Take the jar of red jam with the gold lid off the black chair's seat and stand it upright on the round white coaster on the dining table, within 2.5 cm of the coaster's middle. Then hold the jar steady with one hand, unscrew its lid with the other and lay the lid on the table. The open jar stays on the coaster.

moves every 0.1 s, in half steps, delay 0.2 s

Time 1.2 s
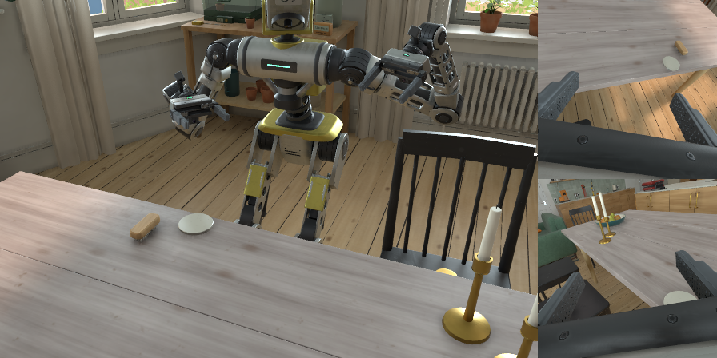C530 R456632555554507416416494446110e425677654 L566606535435550442434500575110e630639595

hold
R500496500 L500494500
R500482500e500482500 L500482500e500482500
R500466500e501464502 L500466500e498466501
R500452500e499454498 L500452500e500454500
R500446500e495454492 L500446500e503448493
R500448500e496456493 L500450500e501452494
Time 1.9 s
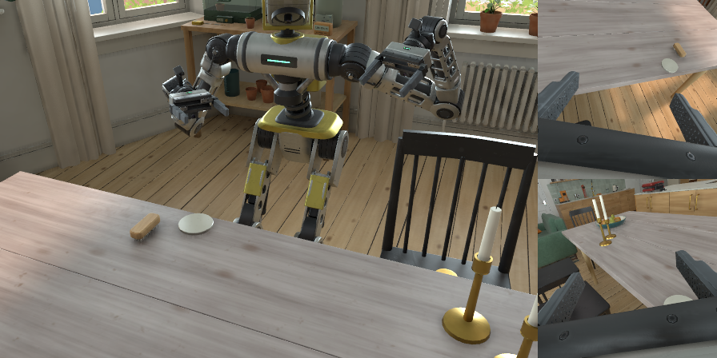C530 R456627555554507416416494446110e424673654 L566601535435550443434500575110e630635594

R500456500e500458500 L500458500e500458500
R500462500e502458503 L500460500e499460503
R500464500e503460505 L500464500e499462506
R500474500e506464510 L500474500e498472508
hold
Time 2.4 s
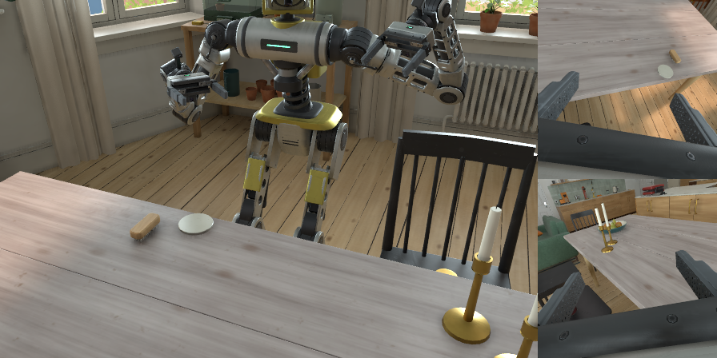C530 R456614555554507416416494446110e424662653 L566588535435550443434500575110e630622594

hold
hold
hold
hold
L499502469503494505500
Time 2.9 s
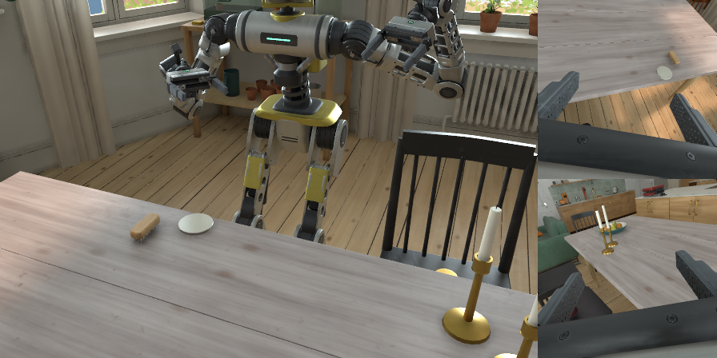C530 R456612555554507416416494446110e425657654 L566586535435550443434500575110e630619595

L499508439506486510500
L502520418510480512500
L507528415514474515500
L514538422516470514500
L519546433516468511500
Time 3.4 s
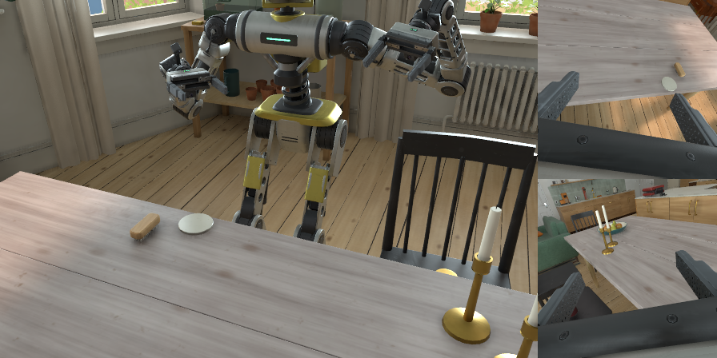C530 R456612555554507416416494446110e425657654 L566589522438549439427491567110e631616593

L525550446514466507500
L527556457516466506500e505492511
L528560466516466506500
L530564473517466504500
L532566479515466502500
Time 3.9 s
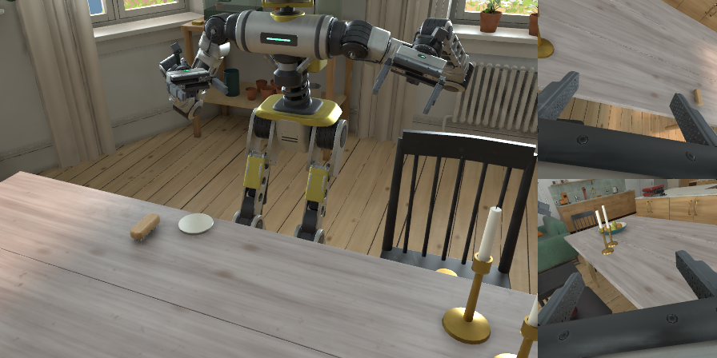C530 R456612555554507416416494446110e425657654 L572602507453554430412476541110e632614594

L534570486515468502500
L534574490514468500500
L534576495516466499500
L536578501516466499500e503494512
L538582504516468499500
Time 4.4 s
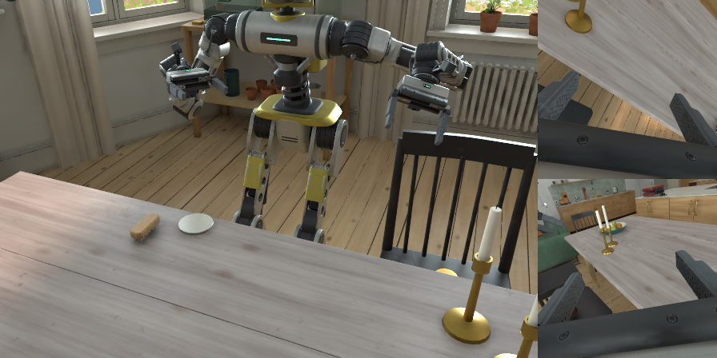C530 R456612555554507416416494446110e425657654 L580621502474563427405470509110e632614597

L539586508517468496500
L538588511516466495500
L539592516514466496500e493520507
L539596520514466496500e490526506
L537598521513468494500
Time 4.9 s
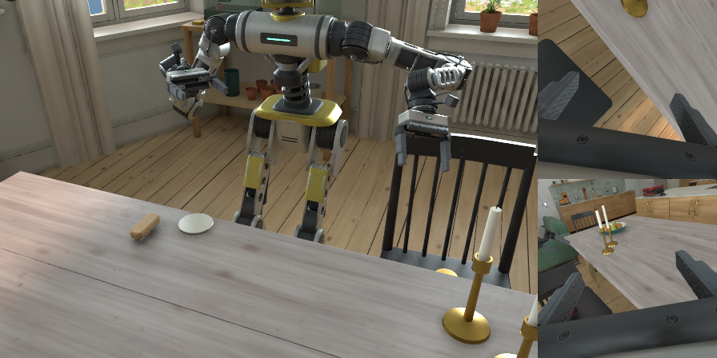C530 R456612555554507416416494446110e425657654 L590643504497574433407474475110e632615600

R500500500 L537600524515468493500
L536600527512468492500
L534600528510470494500e498502489
L533600529509472492500e499502487
L531600530509474492500e491520489
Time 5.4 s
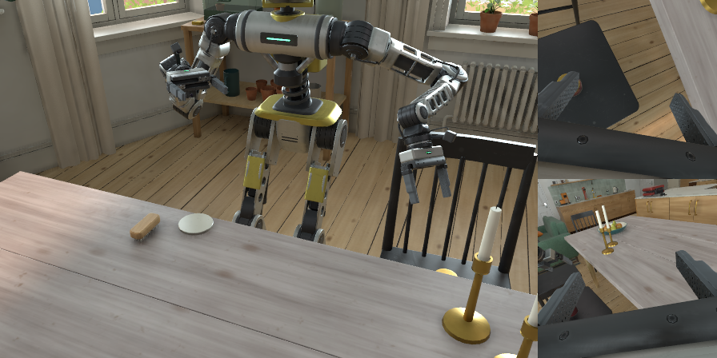C530 R456612555554507416416494446110e425657654 L600670510520580444418483446110e630620600

L527596530506476491500e482536495
L521592529505478492500e493508474
L513574525503484493500e504470443
L511554517504490495500e506452432
L508544516502492496500e498458435
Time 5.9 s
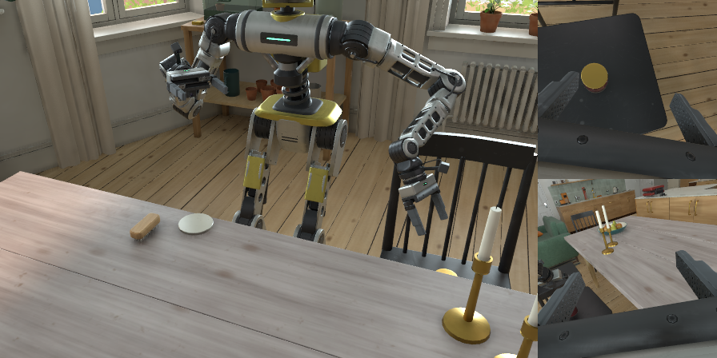C530 R456612555554507416416494446110e425657654 L607695518537581455431493428110e628624596

L510542515502490496500e493468441
L511540517502492496500e487482447
L508538516502494496500e486486452
L505536516501494497500e484492456
L508534512501494497500e481500462
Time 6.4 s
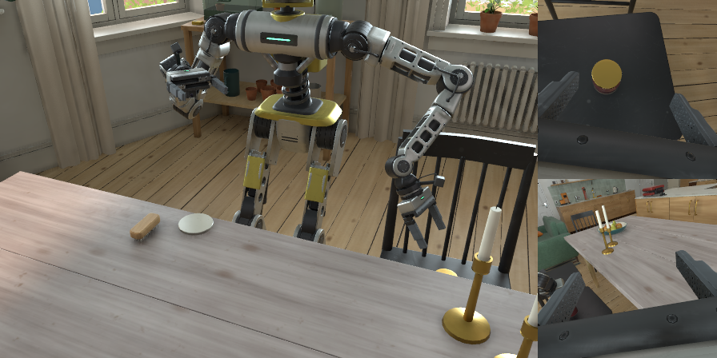C530 R456612555554507416416494446110e425657654 L610707522544580459436496423110e627615580

L506534513502494496500e481502467
L504534514502496496500e479510471
L503536512501496497500e478510469
L504540514500498496500e471510462
L503538512500498496500e467510459
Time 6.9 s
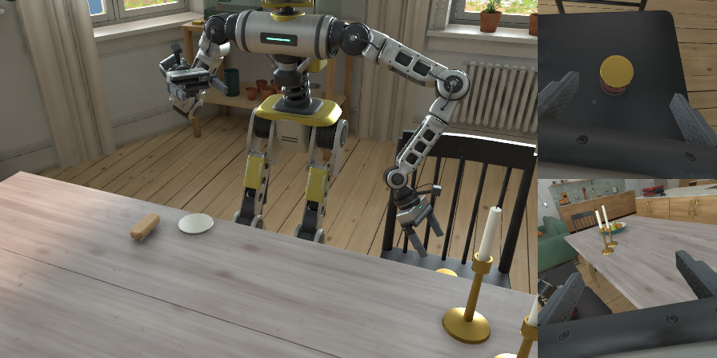C530 R456612555554507416416494446110e425657654 L612715525549579462440498420110e622615570

L503538512500500496500e464514462
L506538513500500496500e466518469
L505534511500500496500e469520477
L502520506
L499506503499500498500
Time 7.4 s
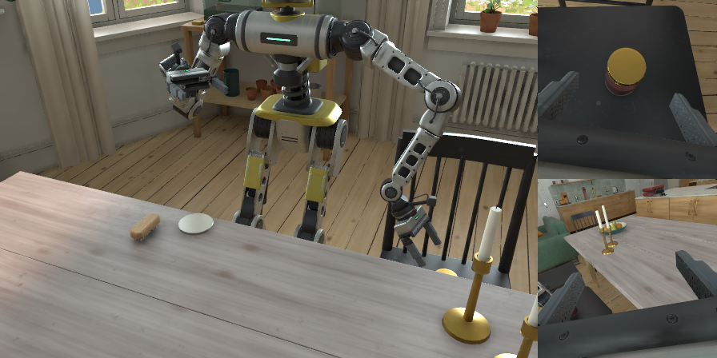C530 R456612555554507416416494446110e425657654 L613726527552576462441499419110e614618561

hold
hold
L509522492501500502500
L520546483
L527562476501500502500
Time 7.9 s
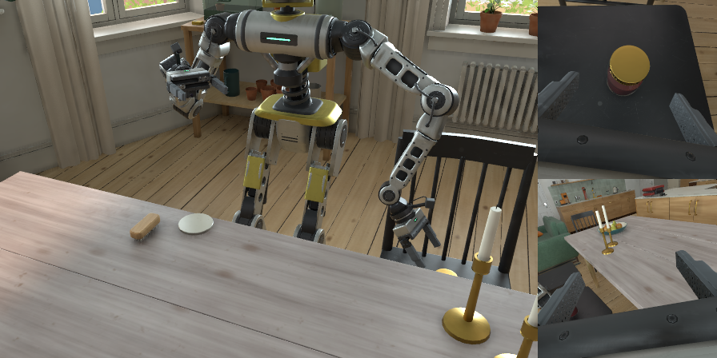C530 R456612555554507416416494446110e425657654 L613728528553575461441500419110e612620560

L532568475501500502500
L534566476503500501500
L531560478
L528550480
L522542483500500500490
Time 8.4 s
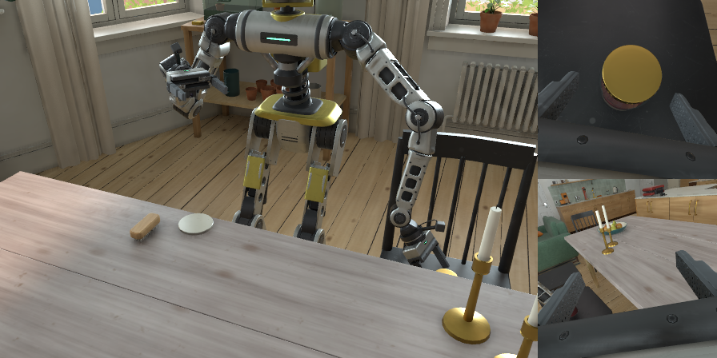C530 R456612555554507416416494446110e425657654 L621744522552576463441501419110e603632560

L519532485
L512524490
L508512495
hold
hold
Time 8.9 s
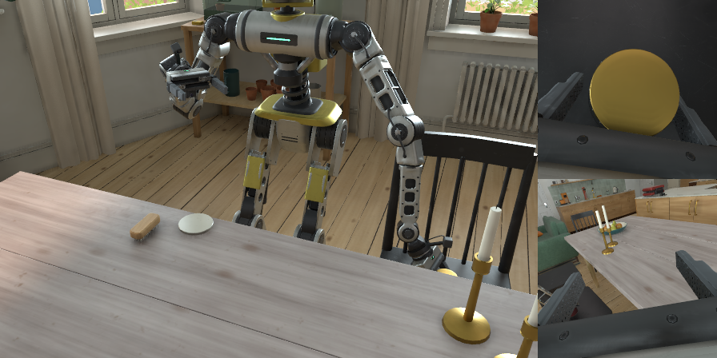C530 R456612555554507416416494446110e425657654 L626754518552577463441501419100e593644564

L500500500498500501460
L500500500498500501460
L500500500500500500460
L500500500500500500490
L500500500500500500490
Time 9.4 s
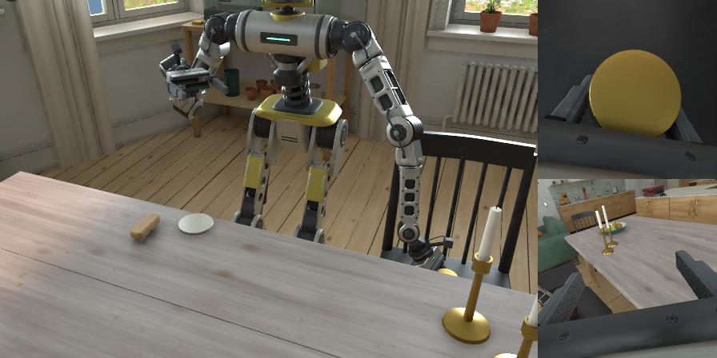C530 R456612555554507416416494446110e425657654 L626754518552577462441500419073e592644564

L500500500500500500490
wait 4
R494514490 L492470488e523464473
R487528480 L483440478
R481538474 L478412466
R481542474502502499500 L466400465
R481544474 L459396462
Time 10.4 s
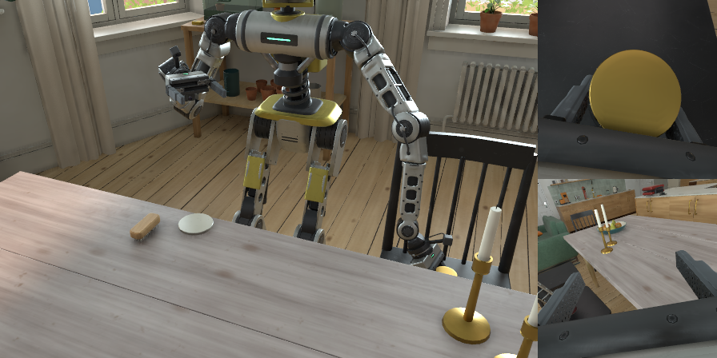C530 R455615553554507416416494446110e425657655 L624748516552577462441500419073e597638560

R481544474 L452398466
R483542478 L446402471e527438487
R487542480503502501500 L439406472500504500500e519446488
R488540481 L432412475500512500500
R489538483503502501500 L426414476500520500500
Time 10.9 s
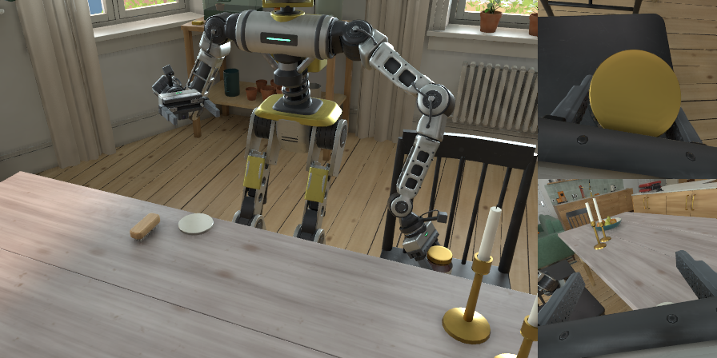C530 R450626546553508416416494446110e427658655 L613723507552577462441500419073e608618555

R491538487 L420418480499524498500
R492536488502502499500 L414422481499528498500
R492534491502502499500 L410426486500532500500
R495532492503502501500 L406430487498534501500
R496530493503502501500 L404434491498536501500e491480487
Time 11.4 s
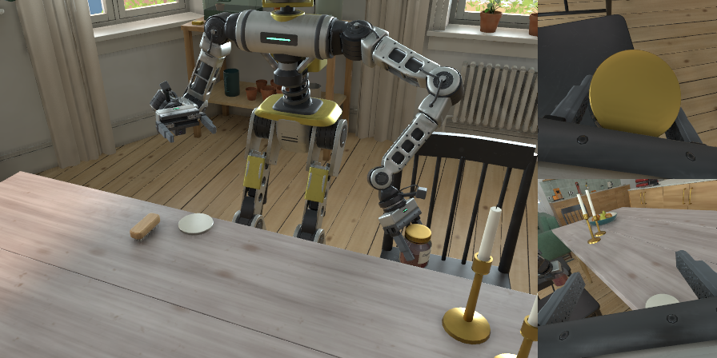C530 R448636542552509415415496447110e430659654 L593701502545577454428501431073e612608554

R497530495503502501500 L400440493500536500500
R498528497 L400444495500538500500
R499526498503502501500 L400448500500538500500
R499524498 L403452500500538500500
R499522498502502499500 L401456502498538501500
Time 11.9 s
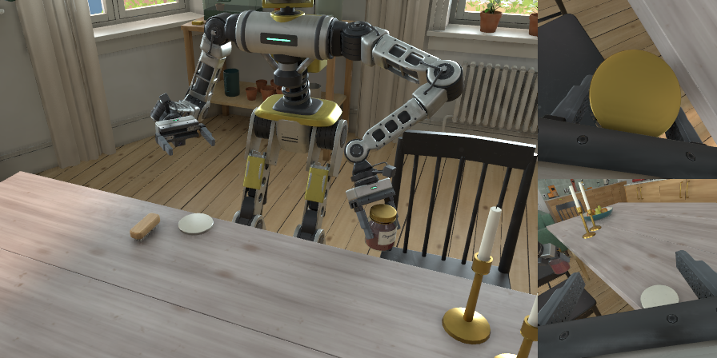C530 R447644540551511415414496449110e431660655 L567684499527577442409500458073e610603551

R499520498502502499500 L403460505498538501500e472490478
R500520500 L403462505500540500500e470484476
R500520500503502501500 L404466507500540500500e469488477
R502520499 L406470508500538500500e467494478
R502518499 L407470510500538500500e464490478
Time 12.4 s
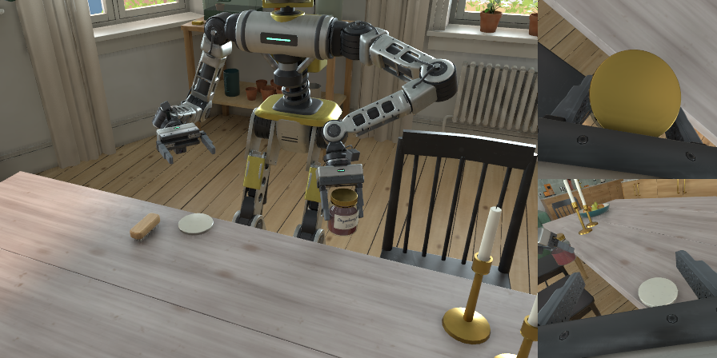C530 R446650540549512414413497450110e433661656 L541673500505577436400500493073e603601545

R500518500502502499500 L407472510501538502500e463488479
R500516500 L407474510499538503500e461490480
R502518499503502501500 L408476512498538501500e459494481
R500518500 L407478514500540500500e455492481
R499518498 L407480514500540500500e455486481
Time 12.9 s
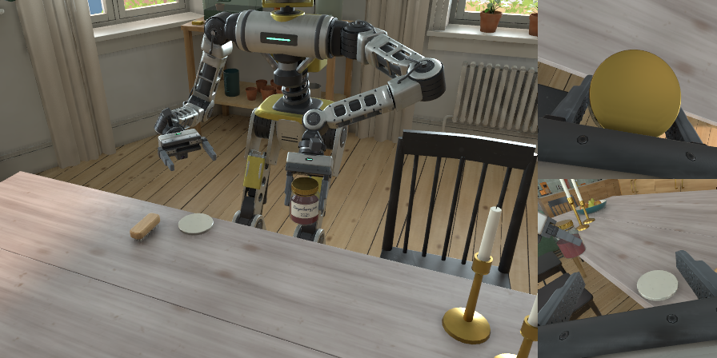C530 R447655540548514413413499451110e435661657 L516666502482577438404500528073e593599540

R498518497500502500500 L407482514498538501500e453488483
R500516496503502501500 L408484516498538501500e450492485
R500518496503502501500 L408484516500538500500e448486486
R497518495 L408486516500538500500e445488488
R495520492502502499500 L406490517501538502500e441492490
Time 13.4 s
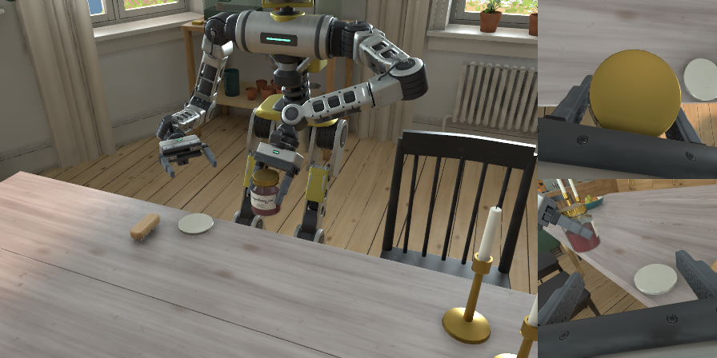C530 R447660539547516413412499452110e436662656 L491662506462576448420500560073e581596535

R494520490 L408492519501538502500e438488492
R494520487 L409494518498538501500e433492495
R492520484 L411496517498536501500e435492499
R491520482500502500500 L420500516500530500500e435496502
R488522481503502501500 L432502513500526500500e438498504
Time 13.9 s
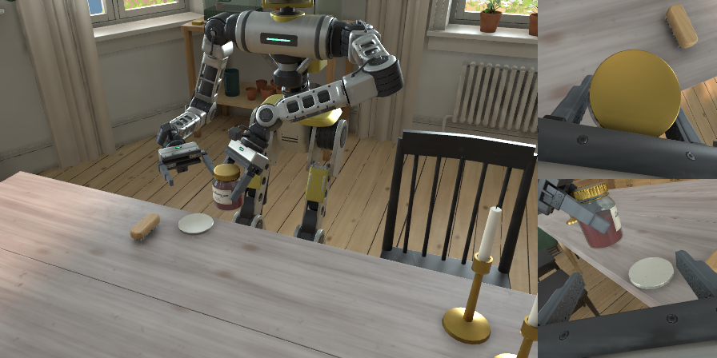C530 R445665536546517413411500454110e437662654 L466660510446577465445500584073e564594532

R488518481 L444502510500522500500e451502505
R490514485500500500500 L457504506498516501500e461504506
R495510492 L477502505
R498502497 L494498502
L501498502501500502500
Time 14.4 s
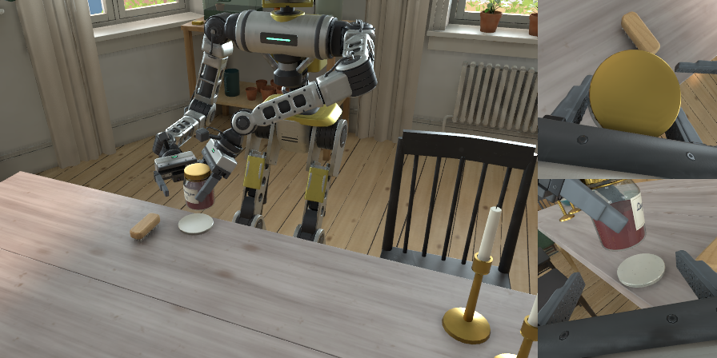C530 R443670532545517412411500454110e437662649 L449661513440577478466500594073e549594533

L500498500
hold
L500500500
L501518502
L501538502499502498500
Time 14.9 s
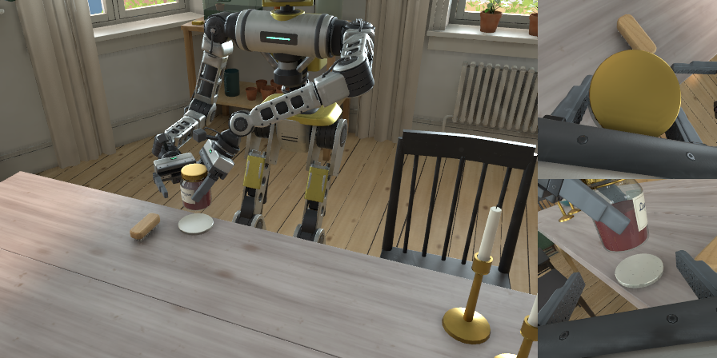C530 R442671531545517412411500454110e438662649 L448661513439576479467500594073e548594533

L501548502
L501542502
L501534502
L501528502
L500520500
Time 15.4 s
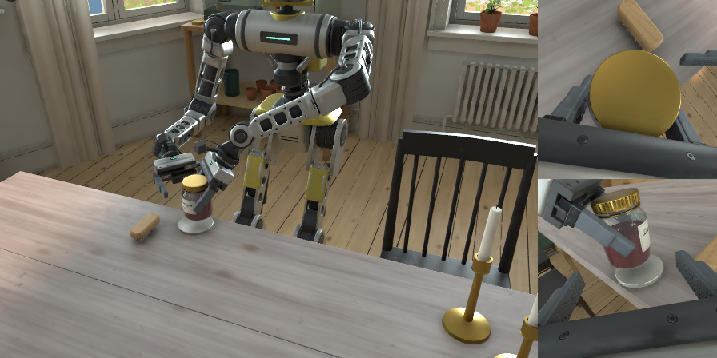C530 R442671531545517412411500454110e437662649 L448671513439576479467500595073e547600534

L500514500
hold
hold
hold
L501502502500500500529
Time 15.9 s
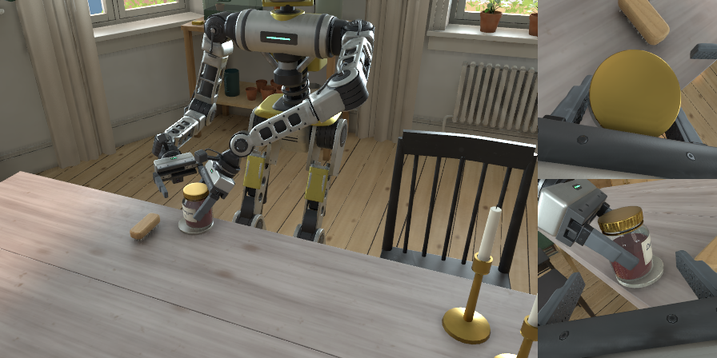C530 R442671531545517412411500454110e437662649 L448676513439576479467500595073e546603535

L500502500
L502500499
L502496499501500497500
L504484500503500491500
R500500500500500500497 L506472501507502481500
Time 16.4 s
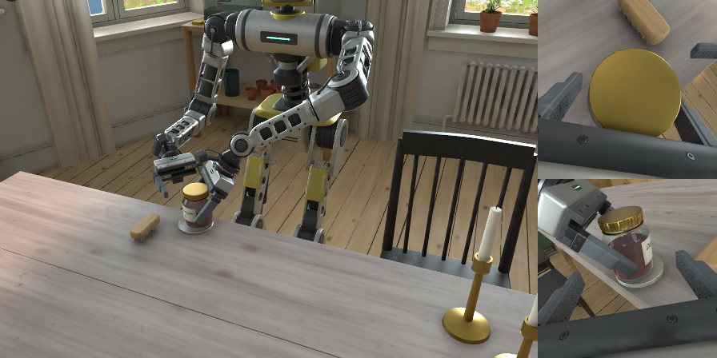C530 R442671531545517412411500454110e437662649 L448676513439576479467500595102e546603535

L507462503507516470500
L508458505507534462500
L508458505505554456500
R500500500500500500497 L508460505503572453500
L506464506498586452500
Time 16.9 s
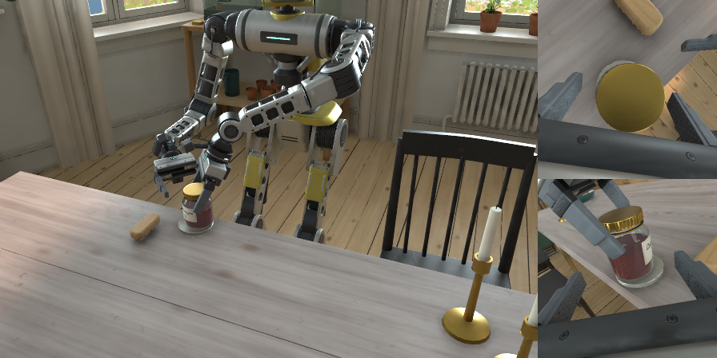C530 R442671531545517412411500454107e438662649 L450667514457590491483502599102e541596535

R501500497 L507470503491594456500
R503502493 L504478502486598464500
R507504488500500500496 L502486499483602473500
R510508482 L502494499485604484500
R511510476 L502498496491606494500
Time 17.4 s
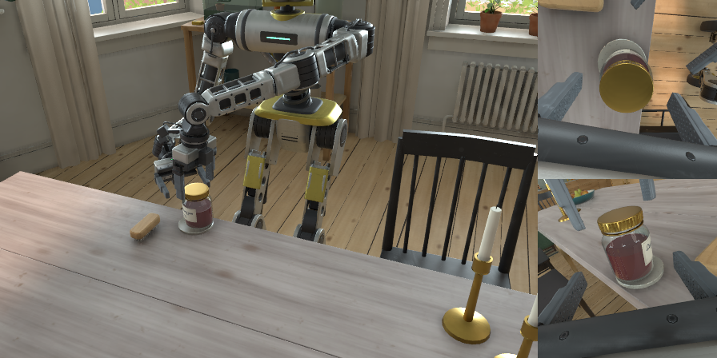C530 R443671530545517412411500454100e438662648 L451659515494600504561500579102e517594547

R513510472e509508473 L501500497497606499500
R514512470e510506472 L500500500500604500500
R513510472e509502473 L502500499500596500500
R511508476e508498476 L501500497500586500500
R510508482 L500500500500574500500
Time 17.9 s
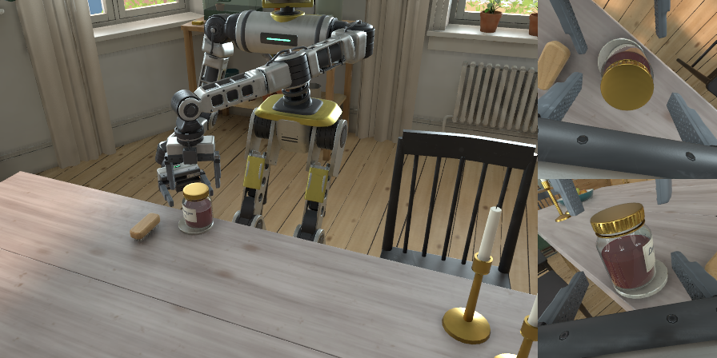C530 R446674524545517412411500454100e440663642 L451659515500600500600500496102e512595551

R506506487 L498500501500560500500
L500500500500538500500
L500500500500516500500
R500500500 L500500500500504500500
hold
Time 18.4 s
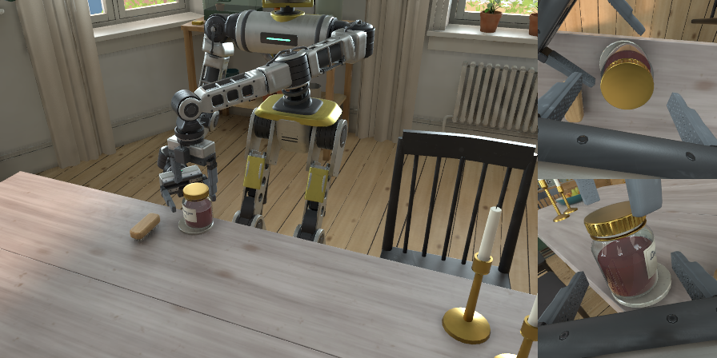C530 R448675520545517412411500454100e441663638 L451659514500600500584500446102e512595551

R500500500500500500495 L500500500500500500482
R505500490 L500504500
R515500471501500502495 L500512500500500500479
R520500461 L502516499
R520500464 L502514499
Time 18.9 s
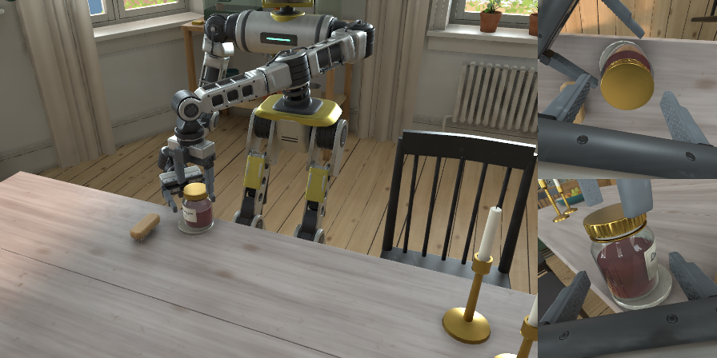C530 R449675518545517412411500454090e441662637 L451659514500600500584500446079e512595551

R517502470 L502512499500498500500
R513500475 L500510500
R509500485 L500506500
R503500493 L500502500
hold
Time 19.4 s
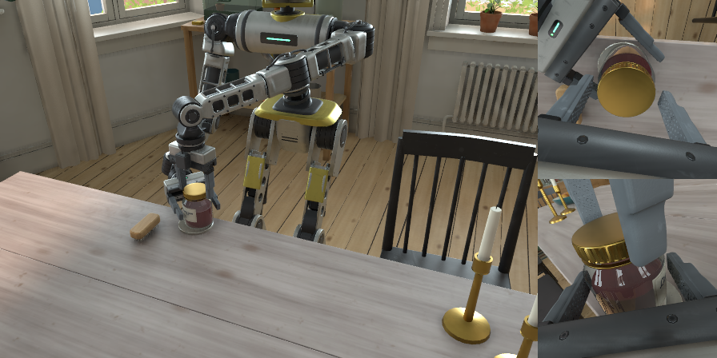C530 R453675510545518413411500454090e443661629 L451663514500600500584500446079e512597552

R500500500500500500460 L500500500500500500460
R500500500500500500460 L500500500500500500460
R501500502500500500460 L500500500500500500460
R498500501500500500490 L502500499500500500490
R498500501500500500490 L502500499500500500490
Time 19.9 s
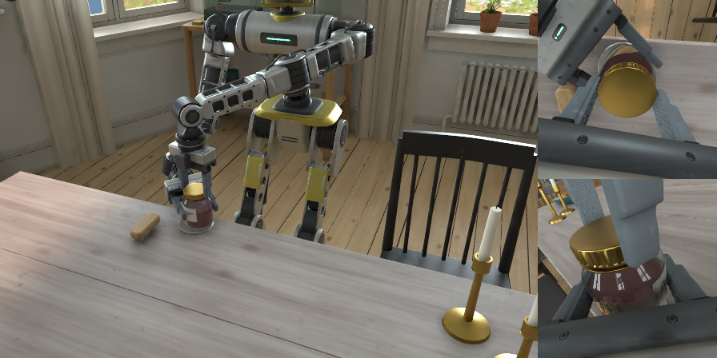C530 R453675510545518412411500454075e443661628 L451663514500600500584500446063e512597552

R498500501500500500490 L502500499500500500490
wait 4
L500500500502488499500
L500500500502476499500
L500500500500456500500
L501500497500436500500
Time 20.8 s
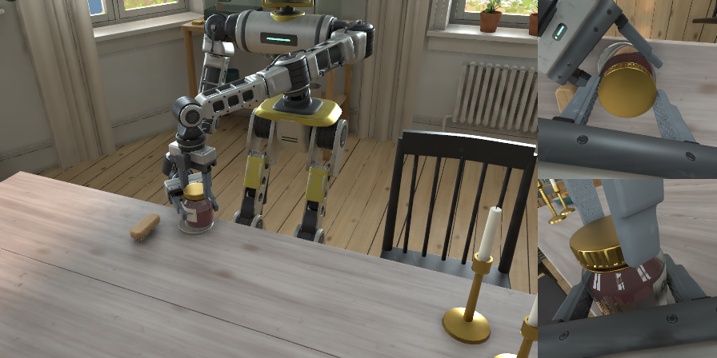C530 R454675510546518413412500453075e443661628 L451663514500600500585500447063e511598552

R499500498 L501500497500418500500
L501500497500404500500
L501500497500396500500
L502500499500392500500
R498500501 L500500500499390498500
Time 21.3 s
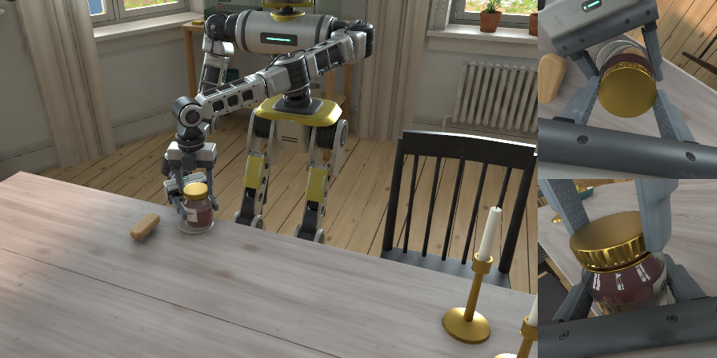C530 R454675510546518413412500453075e443661628 L451663514500600501600500501063e511598552

L500500500499390498500
L500500500500390500500
L502500499500392500500
L502500499500392500500
L500500500500390500500
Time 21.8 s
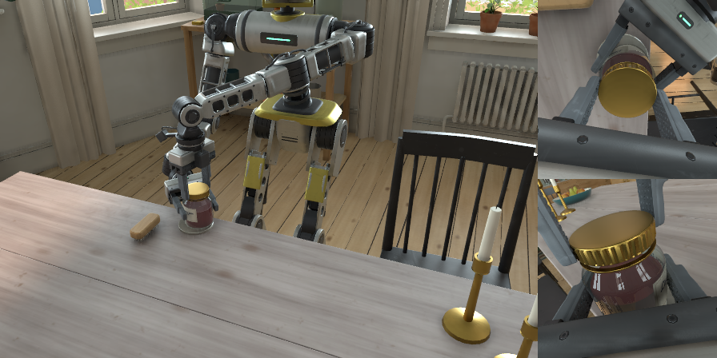C530 R454675510545518413411500454075e443661628 L451662514500600500554500584063e512597552

L500500500502390499500
L500500500502390499500
L500500500499390498500
L500500500500390500500
L500500500500390500500
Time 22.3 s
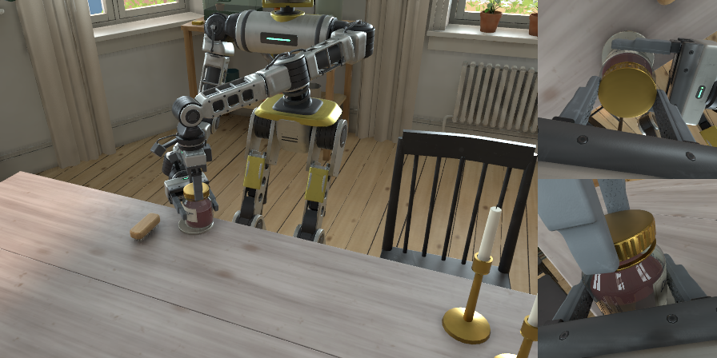C530 R454675510545518413411500454075e443661628 L451662514500600500459500591063e512597552

L502500499502390499500
L500500500502392499500
L500500500500392500500
L500500500500390500500
L500500500500390500500
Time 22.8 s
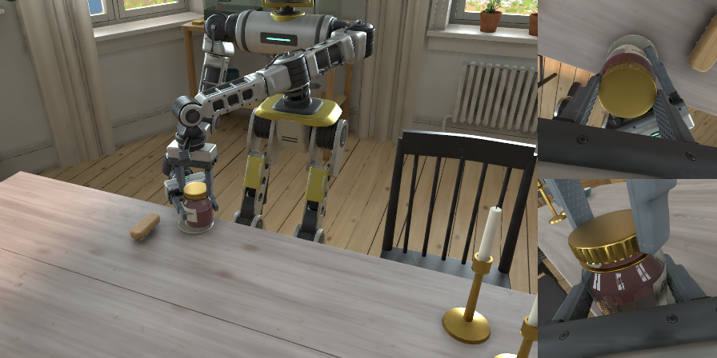C530 R453675510545518413411500454075e443661628 L451662514500600500401500516063e511597552

L500500500502390499500
L500500500502390499500
L500500500500390500500
R498500501498500501500 L500500500500394500500e502490499
L502500499500412500500
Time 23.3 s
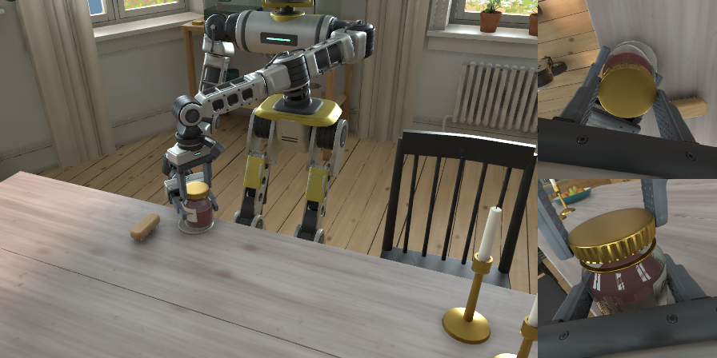C530 R453675510545518413411500454075e443661628 L451662514500600500433500426063e511597552

L500498500500436500500
L500494500500466500500
L500492500
L500494500
R500500500
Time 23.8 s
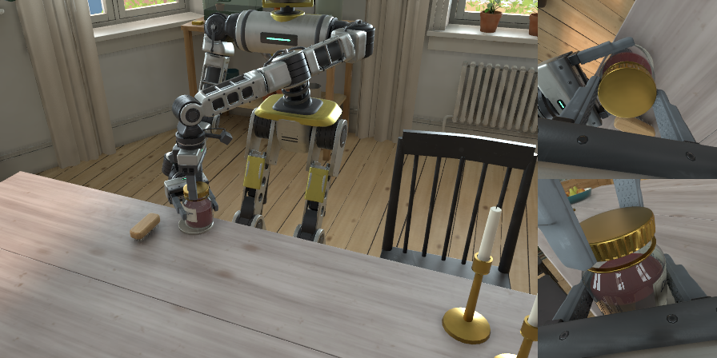C530 R453675510545518413411500454075e443661628 L451661514500600500495500400063e512595552

hold
hold
L508482495
R500500500500500500535 L520464487
L543454470500502500500
L560458459502508499500
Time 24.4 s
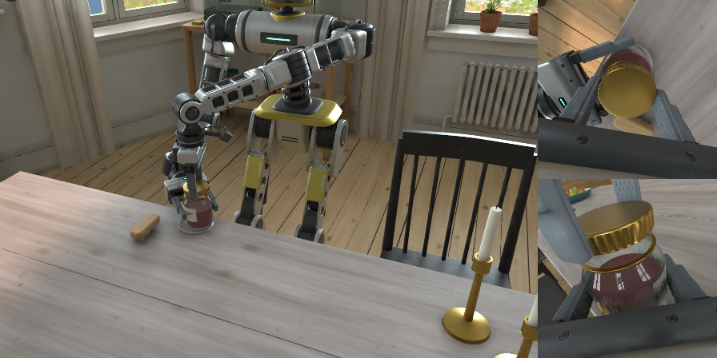C530 R453675510545518413411500454075e443661628 L451660514500600500495500400063e513593551

L578470448502514499500
R499500503 L586486442500518500500
R494500516 L592504439500522500500
R483498532 L590522440500522500500
R472492553 L585540443500522500500
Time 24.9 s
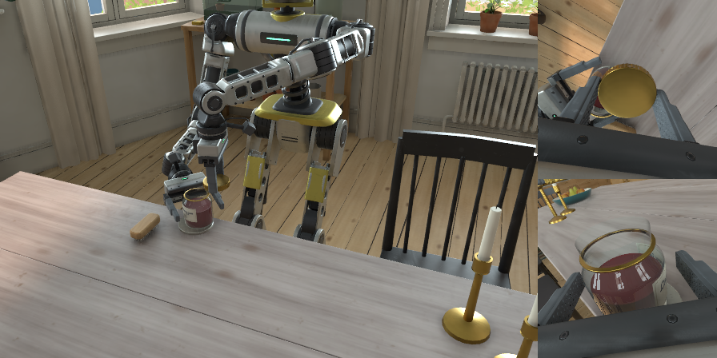C530 R453675510545518413411500454110e443661628 L468651503500600500486500401063e529585540

R465486568 L580552446500522500500
R464482570e484506565 L568564454500520500500
R469480563 L559572462500516500500
R476482548 L545574471500514500500
R482486535 L533572477499510498500
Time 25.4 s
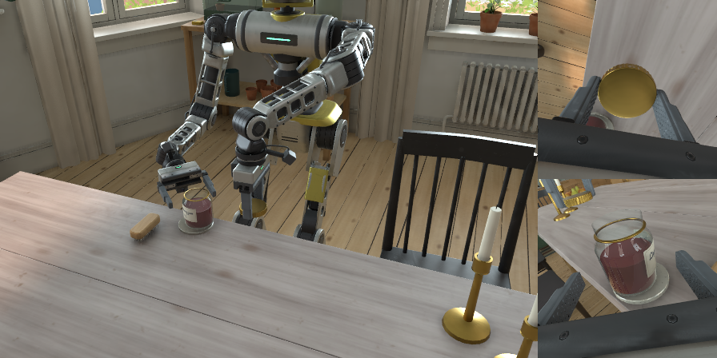C530 R446673524545518412411500454110e439662642 L490661488500600501467501406063e543591535

R488490522 L519566485499508498500
R493494512 L512560492500506500500
R497496507 L507550496
L503540498
R498498501 L501530497
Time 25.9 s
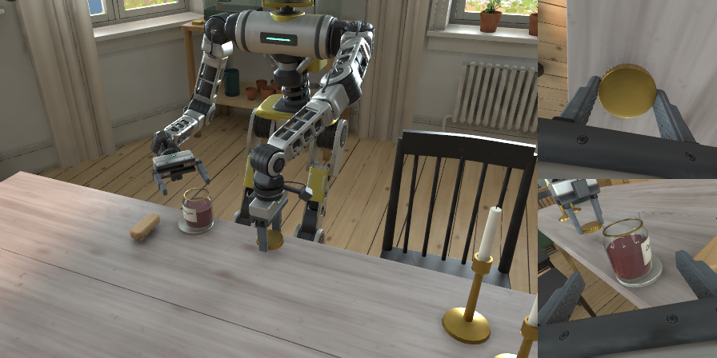C530 R441669533545518413411500454110e437662650 L498680483500600501458501409063e541603536

L500522500
L500512500
hold
L500504500500500500500
hold
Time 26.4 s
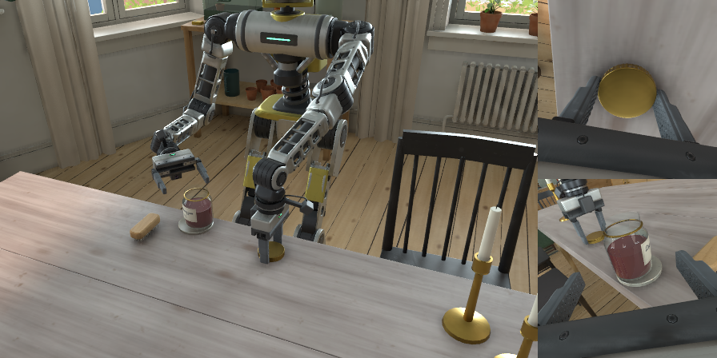C530 R441669533545518413411500454110e436662650 L498687483500600501458500409063e537609538

hold
L500500500500500500500
hold
hold
hold
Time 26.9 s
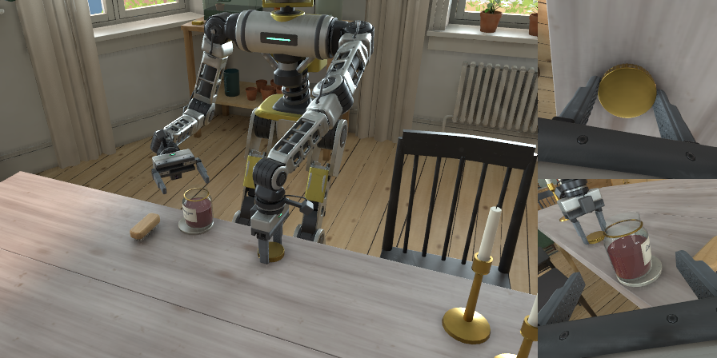C530 R441669533545518413411500454110e436662650 L498687483500600500458500409063e538608538

L500500500500500500519
hold
L501502502
hold
hold
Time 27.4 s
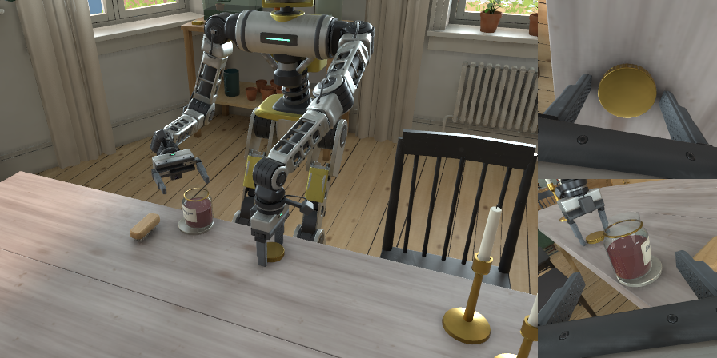C530 R441669533545518413411500454110e436662650 L498687483500600500458500409082e538608538

hold
L499498498502500499512
L502482499
L504460500500500500508
L513440491
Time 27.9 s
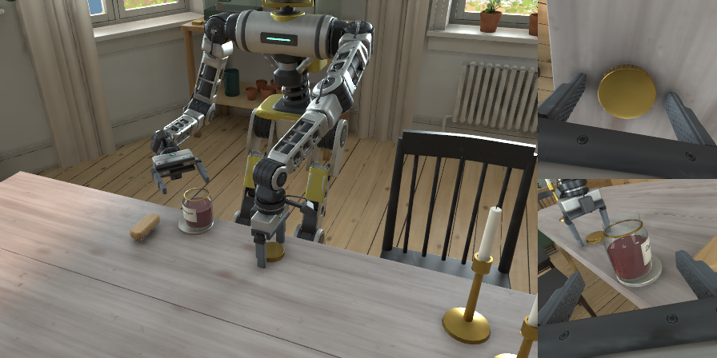C530 R441669533545518413411500454110e436662650 L498687483500600501458501409094e537609538

L517432489500500500507
L517432486
L519436488
L515444490
L508452495
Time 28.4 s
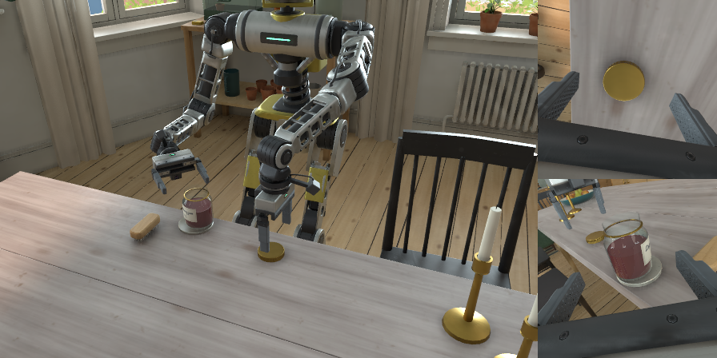C530 R441669533545518413411500454110e436662650 L502671480500600500458500409110e546598534

L503470498
L500488500
hold
L500500500
hold
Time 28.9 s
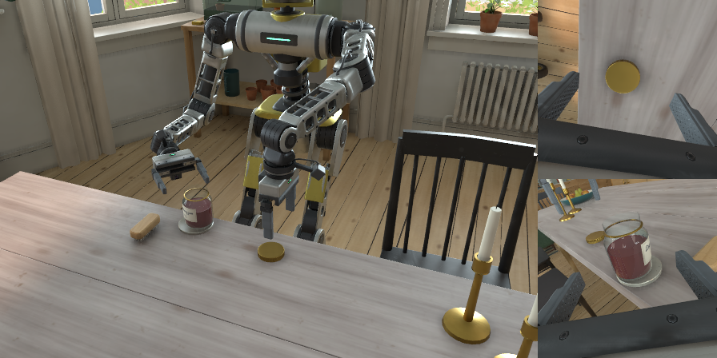C530 R441669533545518413411500454110e436662650 L504662479500600500458500409110e549593533

hold
hold
hold
hold
hold
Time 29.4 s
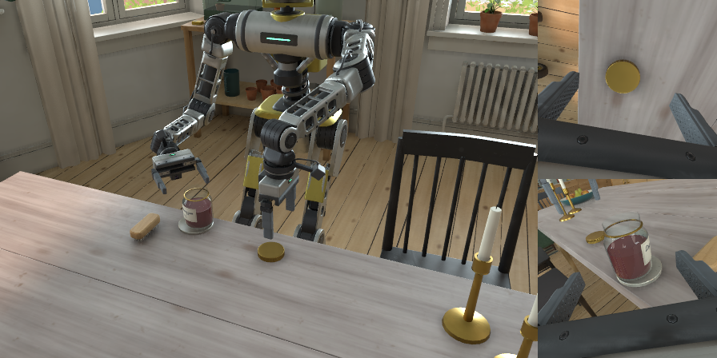C530 R441669533545518413411500454110e436662650 L504662479500600500458500409110e549593533

hold
hold
hold
hold
hold
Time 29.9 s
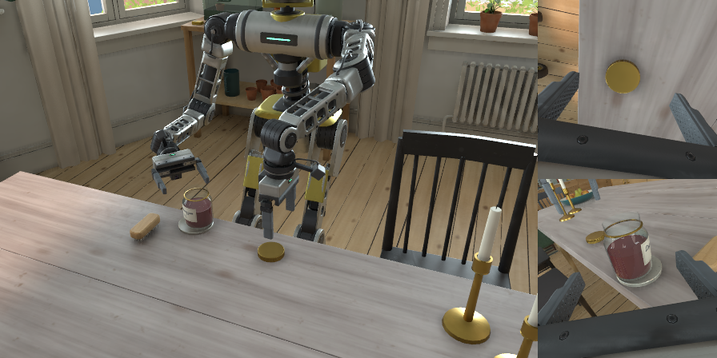C530 R441669533545518413411500454110e436662650 L504662479500600500458500409110e549593533

done
